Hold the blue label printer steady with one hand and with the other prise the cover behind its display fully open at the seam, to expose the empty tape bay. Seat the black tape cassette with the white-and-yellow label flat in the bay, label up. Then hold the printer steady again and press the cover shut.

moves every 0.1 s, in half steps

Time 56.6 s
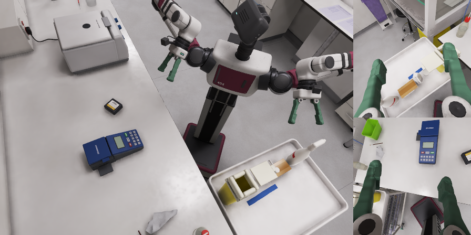C558 R502672411458573447465541584100e495638491 L640670357501553415400499498100e697641417

hold
R500506500 L500506500
R500520500e498518500 L500520500e500518498
R500534500e502534500 L500534500e500534502
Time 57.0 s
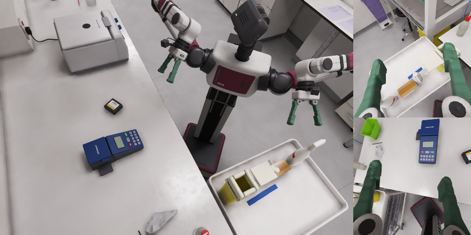C558 R502674411457573447465541584100e495639491 L640672357501553415400499498100e697643417

R500538500e504540502 L500538500e500542504
R500530500e504536502 L500530500e500536504
R500516500e502520500 L500516500e500520502
hold
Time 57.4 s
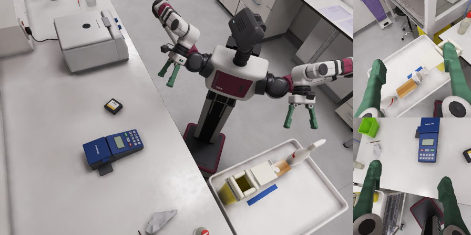C558 R502681411458573447465541584100e495647491 L640678357501553415400499498100e697650418

hold
hold
hold
R483514488504498500500
R463526475508496499464
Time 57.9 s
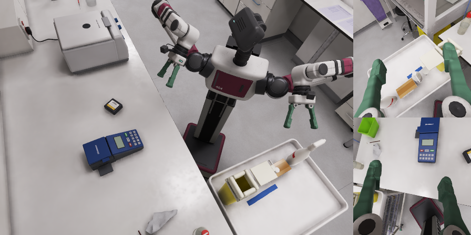C558 R501682410458574447465540585100e493647490 L640678357501553415400499498100e697650417

R442538463510492499500
R427548453512490501500
R421556450512490501500
R423556454512490503500
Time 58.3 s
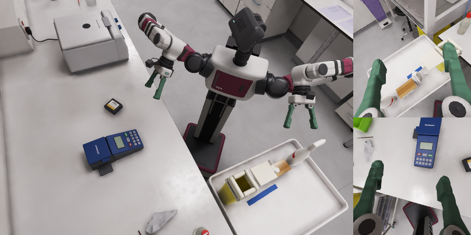C558 R486692400462578451459533585091e477660477 L639678356501553415400499498100e697650417

R427556457512490503500e455578456
R428556459512490503500
R426558459512490503500
R424562459512490503500
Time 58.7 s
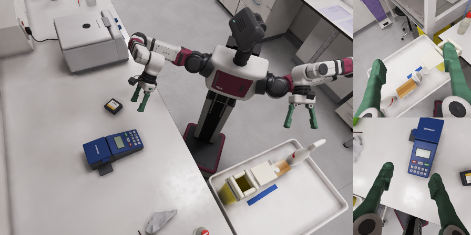C558 R470704391465582455451525584064e468679467 L640678357501553415400499498100e697650417

R422562458512492501500
R424560459510492501500
R427560457510490501500
R427560457512490503500
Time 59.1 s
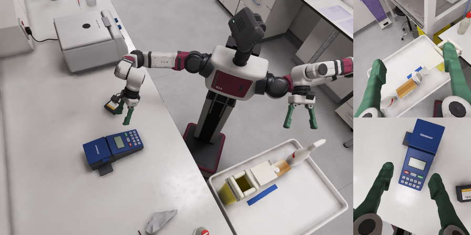C558 R453718381468586460445518582064e467697456 L639678357501553415400499498100e697650417

R427560455512492503500
R429560453512490503500
R429564455512490503500
R431566457513490506500
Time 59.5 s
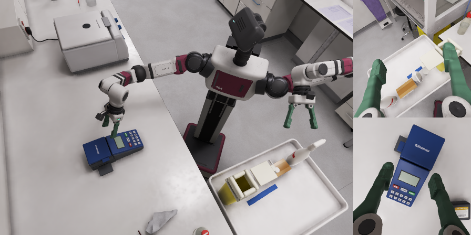C558 R437732371471589466439510579064e469707442 L640678357501553415400499498100e697650417

R438570462513488508500
R449572470509490507500
R466562480505494507500
R481546488503496504500
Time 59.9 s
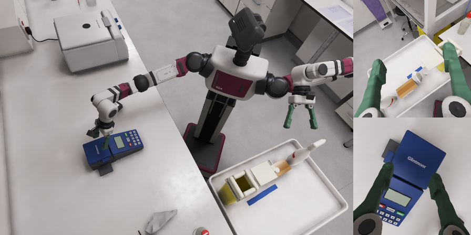C558 R426748364470591472433501575064e473710430 L640678356501553415400499498100e697650417

R493522495
R498506500
hold
hold
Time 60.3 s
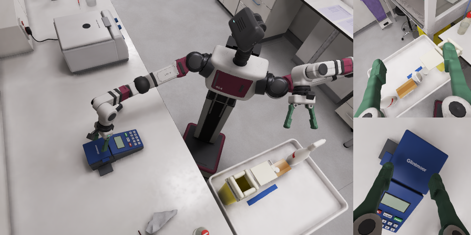C558 R425751364469591472433500574064e474711429 L640678357501553415400499498100e697650418

R498518502 L484506486502512502460
R496536503 L465510470503526504460
R498542502 L455514458505530507460
R500540498 L449518454505532505500e499568387
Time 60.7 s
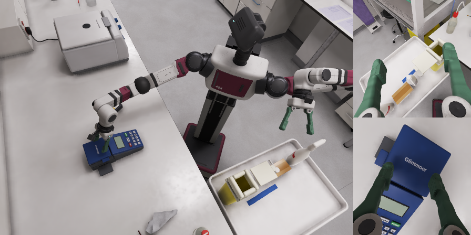C558 R425755365469591472433500574064e475713430 L635679353489554417401496511099e699657402

R500534498 L440520459504534502460e481596357
R500524500 L432520460504536502460
R500518502 L422520458504534502460
R502516500 L414520459504534502460
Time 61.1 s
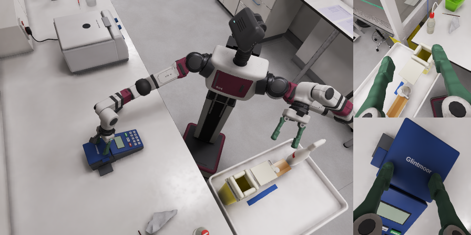C558 R425762364469591472433500574064e475715430 L621684343466557425407493537068e691679372

R515516496500496500500 L406518459504534500460
R534516488502490498500 L400518460504532500460
R551518478502484498500 L396518463504528498460
R566518470502480498500 L395520467504526497464
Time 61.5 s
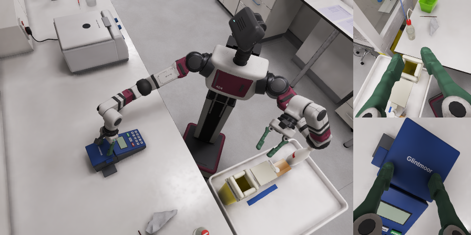C558 R431762362470590469428500569064e476719431 L598689333447560440421491561027e666698352

R575516467502478496500 L397522471504524497500
R576516467502478496500 L396524475504524497500
R574516469502478498500 L395528481505522495500
R574516471502478498500 L397532486503522492500
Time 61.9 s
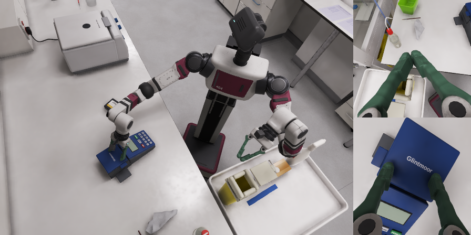C558 R445762356475590465418500558064e479724430 L578693329440564452432490573000e639709349

R574516473502478496500 L398538492503522492500
R574516471502478496500 L402544494501520494500
R576516469502478498500 L408552495499520494500
R578516469502478498500 L412560495499520494500
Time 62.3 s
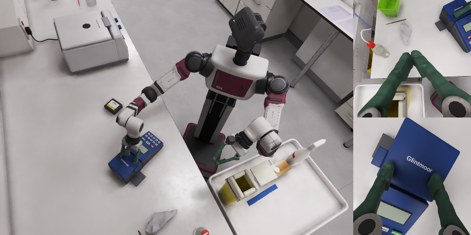C558 R464762350482590461409500542064e484729427 L553704328437569465446493584000e619717354

R578516471502478498500 L418566498498520496500
R578516471502478498500 L421572501496520498500
R576516471502476498500 L427580505496518498500
R576516473502478498500 L435584506496518500500
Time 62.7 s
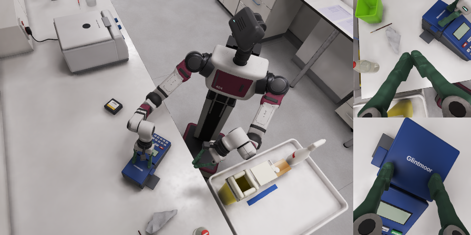C558 R480762344489590458403500525064e490733422 L535719330435571474460496591000e607725363

R574516475502480498500 L443588505496516502500
R570516474502480498500 L451594506496514502500
R557516479504484498500 L461596505496510502500
R540516485502488498500 L471594503496506503500
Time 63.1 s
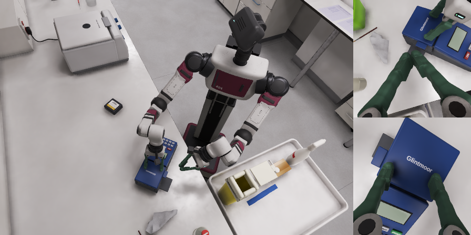C558 R493762339494590457401500512064e497736417 L525737332432571479470499595000e602734373

R521516492 L484578500498504504500
R508516497 L494558497
L501534494
hold
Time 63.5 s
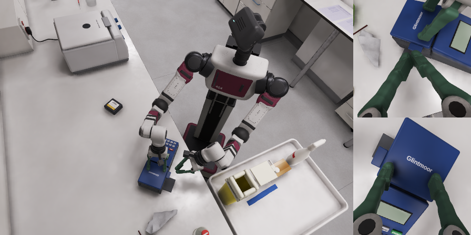C558 R497762338496590457400500508064e498737416 L521752334431569480473500596000e602739378

hold
L500502496
R502514498504500498490 L498504496
R502500500504500498490 L497520496
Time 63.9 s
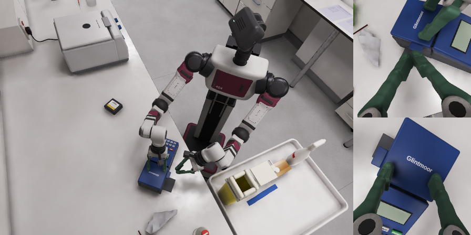C558 R497762338496590457400500508064e498737416 L522752333431569480472500596000e603739378

R502484502502500500490 L495540495
R498476516500498500500 L492554499
R493480537500494500460 L492558503
R490492551500492500460 L495556505
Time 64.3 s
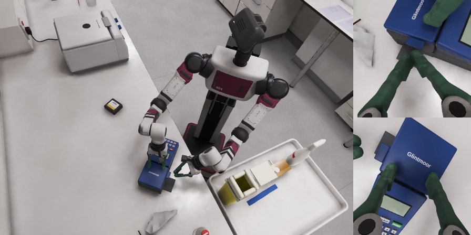C558 R497758342497591458400500506054e495736418 L520763332431569480472499596000e603742381

R489498559500492500460 L498552504
R487502559500490500460 L498548502
R489506555502490500460 L500540500
R493516539502494500460 L502522498
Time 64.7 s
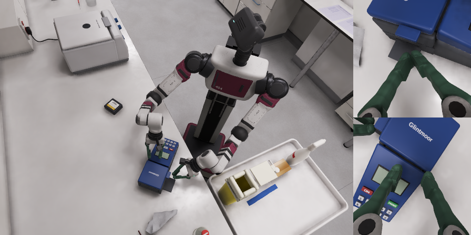C558 R494758355500591458400500499031e489737430 L519774333431569480472500596000e603743383

R497526524500496498500
R499530512
R500528504
R500524500 L500502500
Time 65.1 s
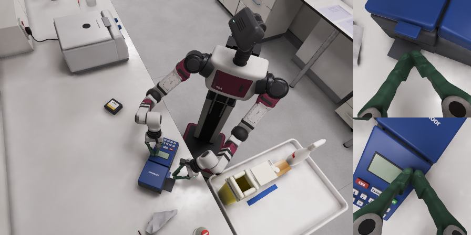C558 R493764358502591458400501498000e489740435 L520774333431569480472500596000e604744383

R500520500
R500514500
R500514500502500500500
hold
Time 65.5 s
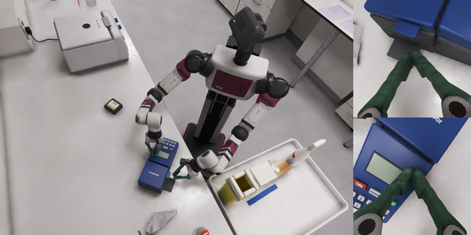C558 R493765358501590457400500497000e490741436 L520774333431569480472500596000e604744383

hold
hold
hold
L497502496
hold
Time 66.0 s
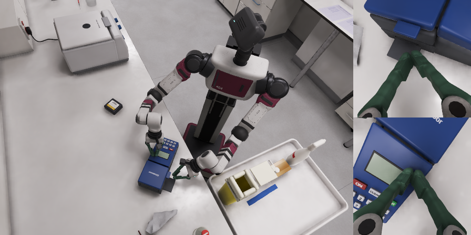C558 R493765358500590457400499497000e490741436 L520775333431569480472500596000e604743382

hold
hold
L486502498
L476504499
L474506499
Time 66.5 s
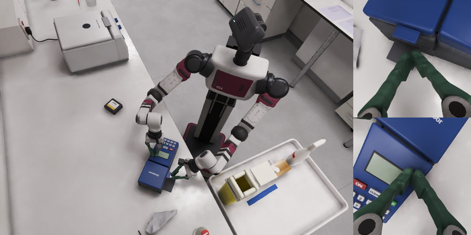C558 R493765358500590457400499497000e490741436 L517775333431569480472500596000e602742382

L478504499
L486490500
L494478499
L498468498
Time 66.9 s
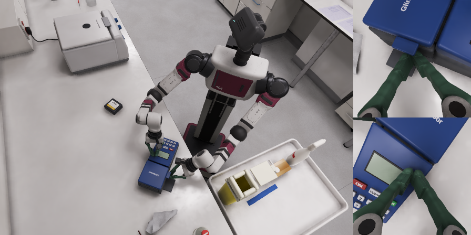C558 R493765358500590457400499497000e490741436 L514773333431569480472500596000e600740381

L498462498
L495452491500498500500
L492442481500494502500
L487440470497488508500
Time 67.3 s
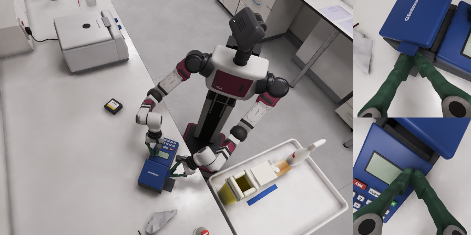C558 R493765358500590457400499497000e490741436 L514762332431569478470500595000e599737379

L483444460495482511500
L480452449494478513500
L477462443494478515500
L477474443494482513500
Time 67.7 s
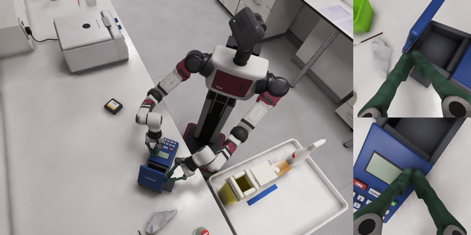C558 R493765358500590457400499497000e490741436 L510751322428560465456500590000e597731374

L480486447495486509500
L485494458
L489500471498496502500
L491504477
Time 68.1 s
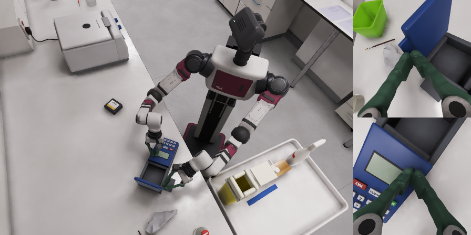C558 R493765358500590457400499497000e490741436 L507748313428556458450500587000e595723369

L492504481
L495504487
L497504492
hold
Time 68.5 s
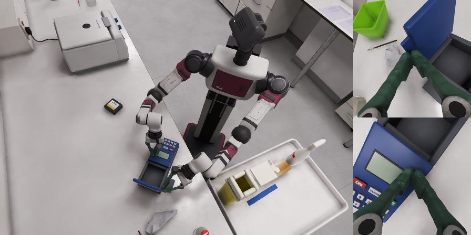C558 R493765358500590457400499497000e490741436 L506749310429556458450500586000e594719368

hold
R498494500 L507498511502500500500
R498476502 L515494526504500500500
R491470509500502498500 L516498536514498502500
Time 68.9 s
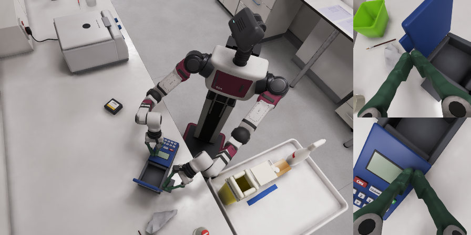C558 R493763358501591458400500497000e489740435 L508748313428556459450499586000e596725370

R479478522500506498540 L511502544526496503500
R461490542500510498540 L507506545534496504500
R444498560500514496540 L503508541536498502500
R433504569502516496540 L504510537536500500500
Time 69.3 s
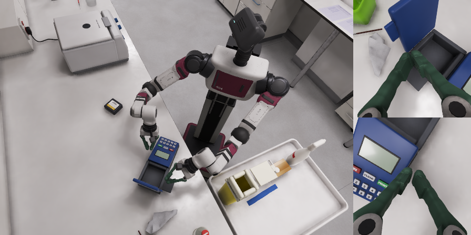C558 R485760367500591458400502505007e481734444 L510749322428563470447478582000e597729372

R431508572502518498540 L506510533536500500500
R431508574502518498540 L511508529536500498500
R435506575504516498540 L513504530534502498500
R435508575504514498540 L515504530534502500500
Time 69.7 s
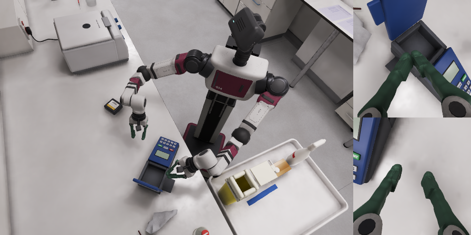C558 R469762383496592461402503518042e474723463 L511751329428568489448457574000e598727370

R433510575504514500540 L515504528536502500500
R431510574504514500540 L510506531536502500500
R433512575504516500540 L506506537536502500500
R434514577504516500500 L503508543536500502500
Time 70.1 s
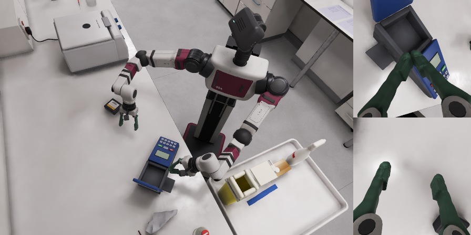C558 R454764400492593464404503529078e472709477 L513752336428568508448438559000e599726368

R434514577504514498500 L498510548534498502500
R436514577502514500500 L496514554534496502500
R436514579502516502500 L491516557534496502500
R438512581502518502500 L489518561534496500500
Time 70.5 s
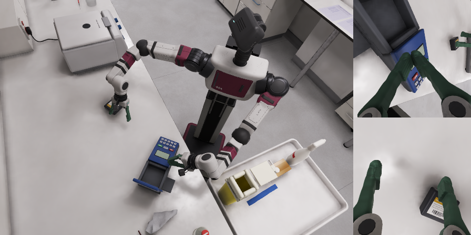C558 R439767417488594467408502540100e473699486 L512755348426563524448424540000e598730372

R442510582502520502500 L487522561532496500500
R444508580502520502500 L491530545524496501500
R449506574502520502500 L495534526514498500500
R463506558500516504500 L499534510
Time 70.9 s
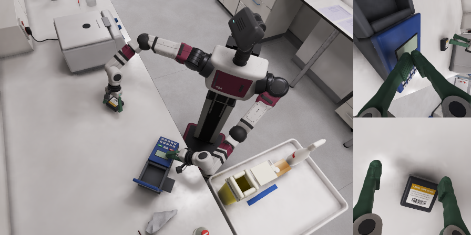C558 R426769435482594470416501554100e475694490 L510761358425557533448418523000e597734377

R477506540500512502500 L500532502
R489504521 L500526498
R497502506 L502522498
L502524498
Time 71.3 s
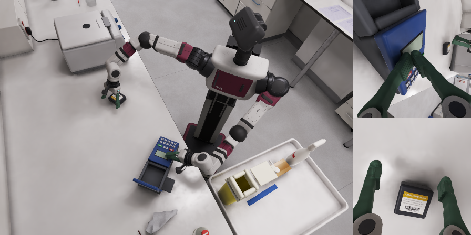C558 R423769441480593470418501558100e475693492 L510764358424556533449417524000e597734377

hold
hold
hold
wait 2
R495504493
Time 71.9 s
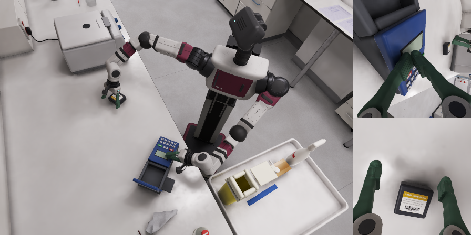C558 R423769441480593470419501558100e475694492 L510764358424556533449417524000e597734377

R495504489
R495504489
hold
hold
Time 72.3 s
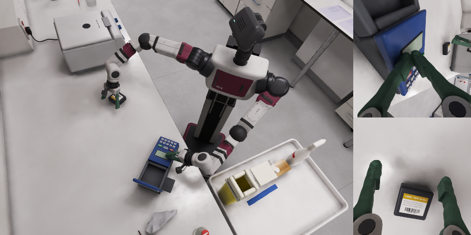C558 R423770440480593470419501558100e475695491 L510764358424556533449417524000e597734377

hold
R502508516504502498500 L500520498
R508514537506502497500 L500518498
R510516550507502495500
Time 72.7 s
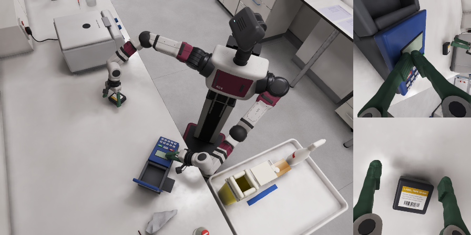C558 R425771446481594473419500559100e476693493 L510764358424556533449417524000e597734377

R508518551509502493500
R507518545507502495500
R506520535504502497500
R502524516502500500500
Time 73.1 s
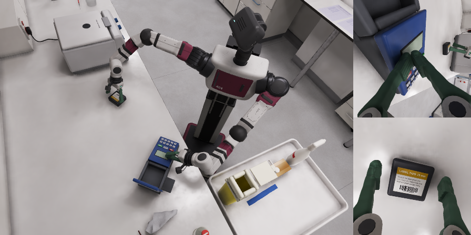C558 R426775456483596477420500560100e477691496 L510764358424557533449418524000e597734377

R498528502498500504500
R497528496493500505500
R498526496493500505500
R498516496496500503500
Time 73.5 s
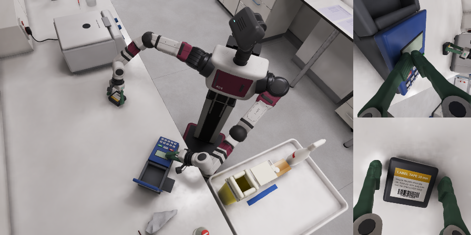C558 R426781456480594473420500560100e479698499 L510764358424557533449418524000e597734377

hold
hold
R497502496500500500473
hold
hold
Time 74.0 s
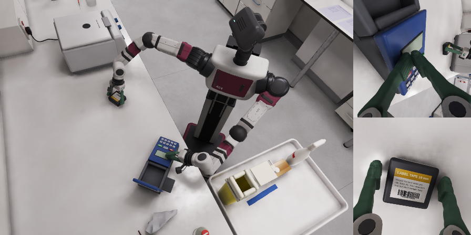C558 R426781456479594472420500560096e480699499 L510764358424557533449418524000e597734377

hold
hold
hold
hold
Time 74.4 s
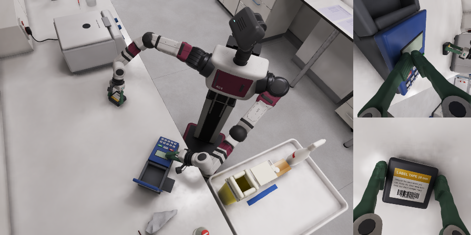C558 R426781456479594472420500560084e480699499 L510764358424557533449418524000e597734377

hold
hold
hold
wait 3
R498502498
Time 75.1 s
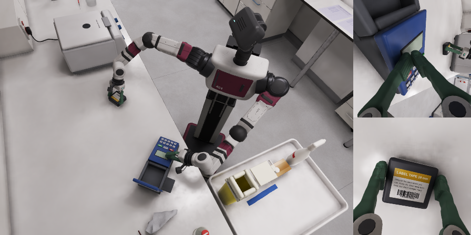C558 R426781456479594472420500560083e480699499 L510764358424557533449418524000e597734377

R498502500
hold
R496502498
hold
hold
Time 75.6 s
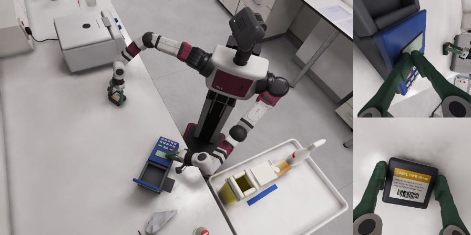C558 R426781456479594472420500560083e480699499 L510764358424557533449418524000e597734377

R496484498
R497468494
R499470476498496500500
R500476454496490502500
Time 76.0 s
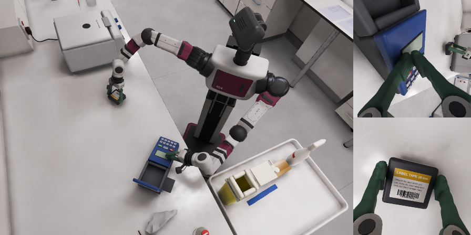C558 R426775454479594471419500559083e479692498 L510764358424557533449418524000e597734377

R504476430492484501500
R509474408488480501500
R514474399488478499500
R518474397490478497500
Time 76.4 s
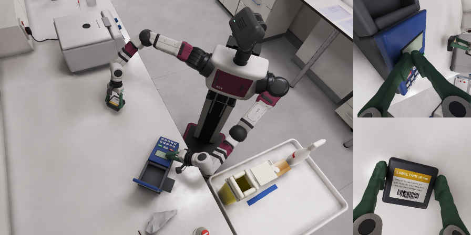C558 R429769436484591462411504546083e476692493 L510764358424557533449418524000e597734377

R520476398490478497500
R523478396493480495500
R523482396497484496500
R523486396500486496500
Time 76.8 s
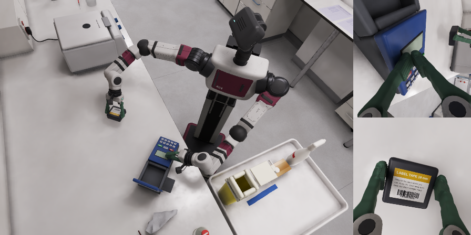C558 R435764414492589456406508532083e473703485 L510764358424557533449418524000e597734377

R521490396504492497500
R521492396508498497500
R523492396510500499500
R527490396510502499500
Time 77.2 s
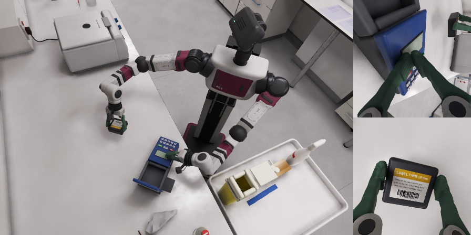C558 R440762392496592460405509529083e471716465 L510764358424557533449418524000e597734377

R530488399508504499500
R536486402508506501500
R542484404508506503500
R545484407508506503500
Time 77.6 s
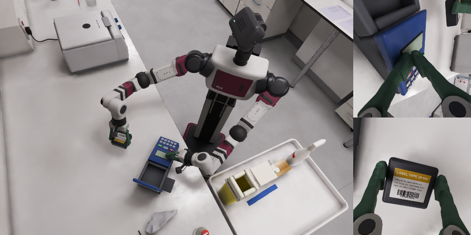C558 R448759373495594466406507533083e474721442 L510764358424557533449418524000e597734377

R551482411506506501500
R554482416506504503500
R560482419505504505500
R566484421
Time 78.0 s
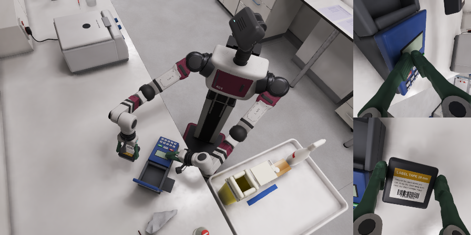C558 R462754352491595471407502537083e481721422 L510764358424557533449418524000e597734377

R570486424502502502500
R573490428500500504500
R577496433498498504500
R578504437496498503500
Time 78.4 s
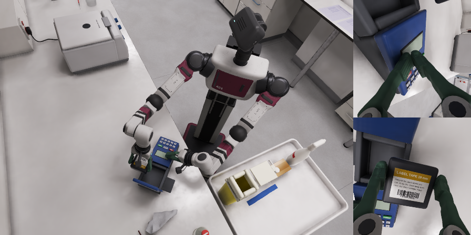C558 R480752337488595471407500538083e492721408 L510764358424556533449417524000e597734377

R568512450496496502500
R553520462496496500500
R529528477
R507532491498498500500
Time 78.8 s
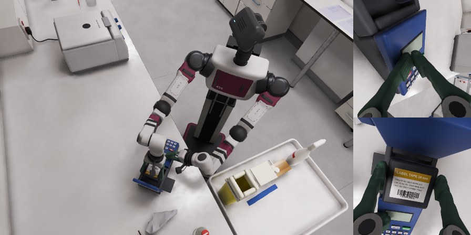C558 R492755329487594469407500536083e501724403 L510764358424556533449417524000e597734377

R498522496
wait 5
R497504496
hold
R497504496
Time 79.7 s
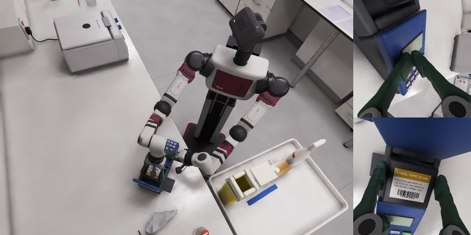C558 R492758329488594468406500535083e501725403 L510764358424557533449418524000e597734377

hold
hold
R497516496
R497530496
R498536498
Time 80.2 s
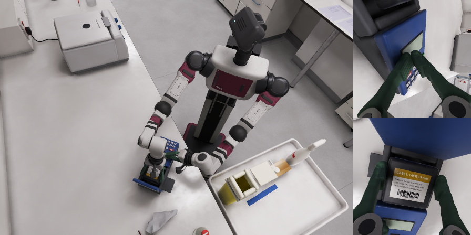C558 R492762329488594468406500535083e502726404 L510764358424557533449418524000e597734377

R498532496
R498528496
R498524498500500498511
R496514498
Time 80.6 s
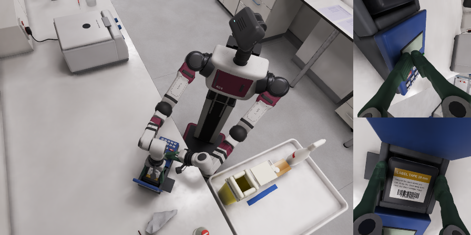C558 R492766329488594468406500535084e502729405 L510764358424557533449418524000e597734377

hold
hold
hold
hold
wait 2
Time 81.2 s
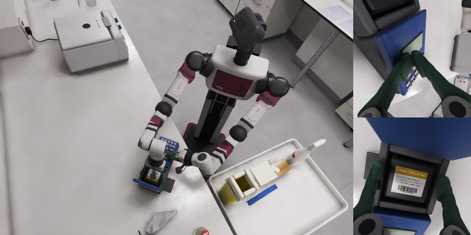C558 R492767329488594468406500535094e502729405 L510764358424556533449417524000e597734377

R497480496
R497452496500500500470
R495424491494496501500
R492406487488492501500
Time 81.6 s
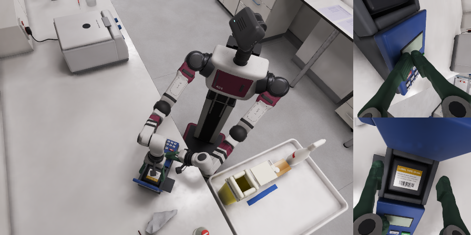C558 R492753328488592464406501533091e500725404 L510764358424556533449417524000e597734377

R485398476481486504500
R480402463475484505500
R474420445473484507500
R469440426471484507500
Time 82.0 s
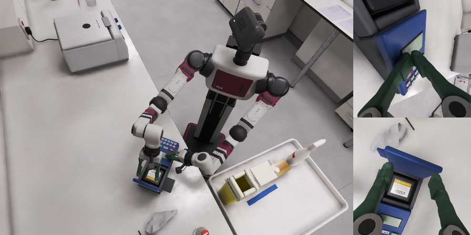C558 R487733319489583446402502522064e496716402 L510764358424557533449418524000e597734377

R468472414471482507500
R470500412471482509500
R478528431475488507500
R486546452483494504500
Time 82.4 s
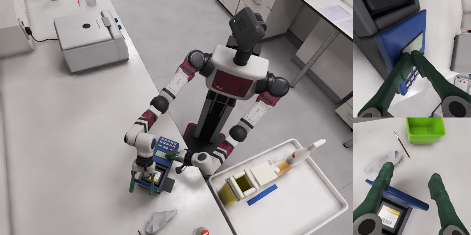C558 R483733304493572431401500511064e497710398 L510764358424557533449418524000e597734377

R490552469492496501500
R494548483
R503526506
R511502527
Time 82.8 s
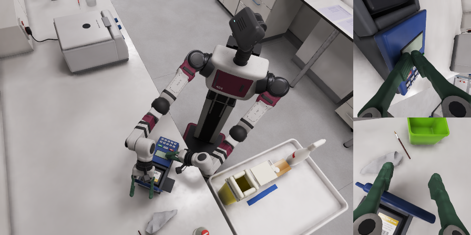C558 R483739303493570429400500509064e498713398 L510764358424556533449417524000e597734377

R515494546502502500500
R519498557508500499500
R523510563519500496500
R524520565527500495500
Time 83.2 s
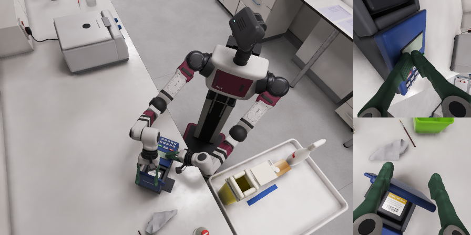C558 R487738315493574433400500510064e495722406 L510764358424557533449418524000e597734377

R524530565533500496500
R523540561533500496500
R520550555531500496500
R516558548529500495500
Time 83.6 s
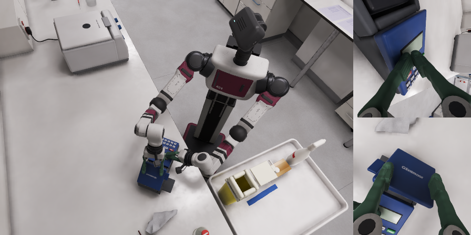C558 R493747330495588452401500510064e495726409 L510764358424556533449418524000e597734377

R514556536521500496500
R509550525
R504540515
R501532508
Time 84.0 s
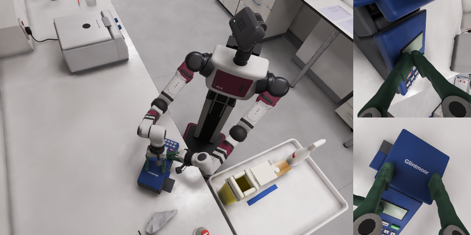C558 R495756336496590457401500510064e497732412 L510764358424557533449418524000e597734377

R500528504
R500526502
R500524500
R498524500
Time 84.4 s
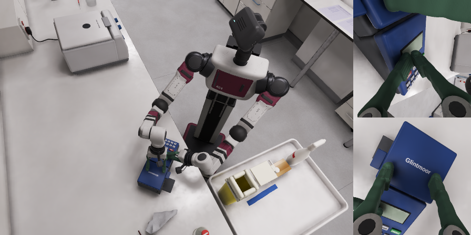C558 R496761337496591458401500510064e498735414 L510764358424557533449418524000e597734377

R496524500
R496520498
hold
R497518496 L500516498
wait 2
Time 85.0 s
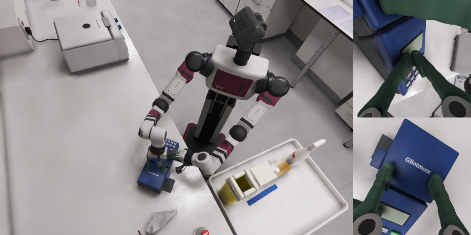C558 R496762337496590457401500510064e498736415 L510764358424557532449418524000e597734377

L500496498
R494518497 L502474496
R475518503502506500500 L508452483
R454518511502512500500 L520444470500498498540
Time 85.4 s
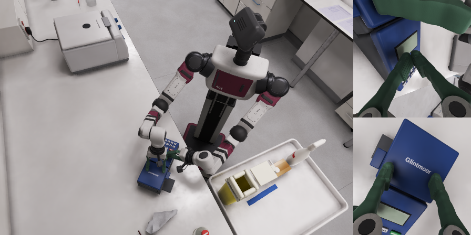C558 R495762337495590457401500511064e497736416 L512758357425557533448418524000e598734377

R429518520502518500500 L531442463498500496540
R414518528502522498500 L536442466498502496540
R405518533504524500500 L530446483500502498540
R407518535504524500500 L522452501500500500540
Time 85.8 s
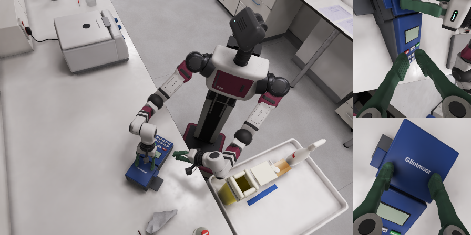C558 R480762342489590458403500526064e490733421 L520745351426559532446419524016e602732371

R407518535502526500500 L526456503502500502540
R407518535502526500500 L531458498502500502540
R409518533502526500500 L529466495502502500540
R409518533502526500500 L523476493504502500540
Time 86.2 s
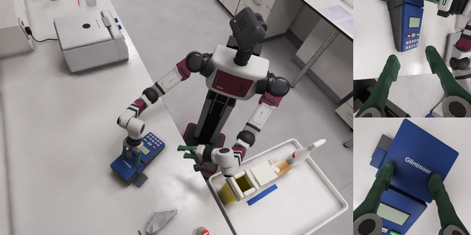C558 R461762349481590461410500544064e483728427 L527735352425558532447419524052e606733369

R411518534502524498500 L511488493502500500540
R411518534502524498500 L498498496500500500539
R409518535502526500500
R409518537502526500500
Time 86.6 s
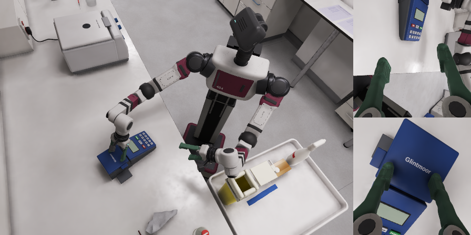C558 R444762356475590465420500560064e479722429 L530733351425557532448418523088e607733368

R413518538502524498500
R419518537502524498500
R434518528502520500500
R451516520502514500500
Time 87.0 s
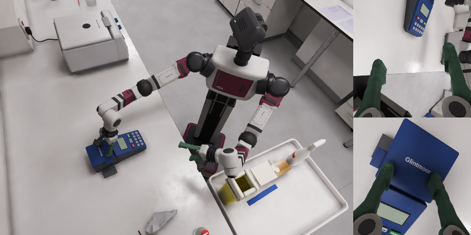C558 R429762362470590470430500571064e476716429 L530733351425557532448418523100e607733368

R470498515
R487478508502502498536
R507452509
R524436521
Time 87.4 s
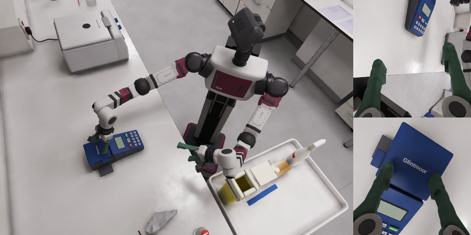C558 R425757365469591472433500574066e474714431 L528734351425558533447418523100e607733368

R537430529 L506498503
R541436531
R533454526500500500500
R520470517
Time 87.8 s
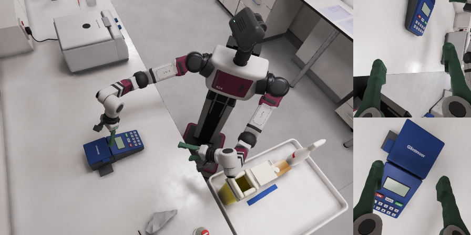C558 R433744371468590471433500574098e471712439 L529734351425557533448418523100e607733368

R509486509
hold
R502500500
hold
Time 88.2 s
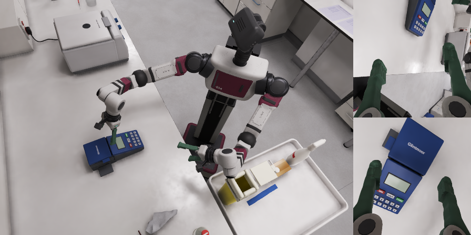C558 R434742372469591472433500574100e471711441 L528734351425557533447418523100e607733368

hold
hold
R500498502
R504496502 L502500502
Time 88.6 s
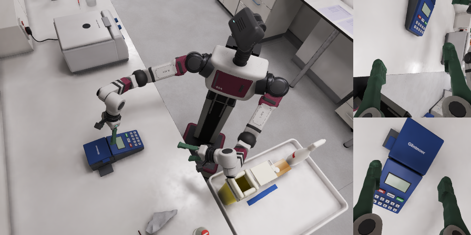C558 R434741372469591472433500574100e471711440 L528734351425557533448418523100e607733368

hold
R502498502
hold
hold
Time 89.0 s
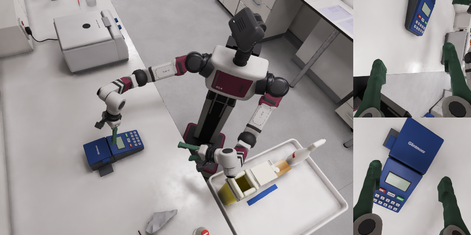C558 R434741372469591472433500574100e471711441 L529734351425557533448418523100e607733369

hold
hold
hold
hold
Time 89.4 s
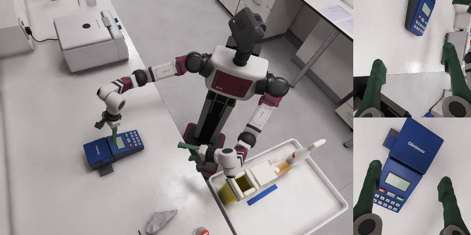C558 R434741372469591472433500574100e471711441 L529734351425557533448418523100e607733369

hold
hold
hold
hold
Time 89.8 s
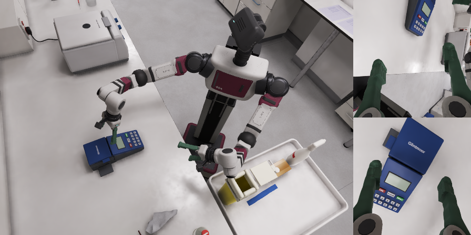C558 R434741372469591472433500574100e471711441 L529734351425557533448418523100e607733369

done
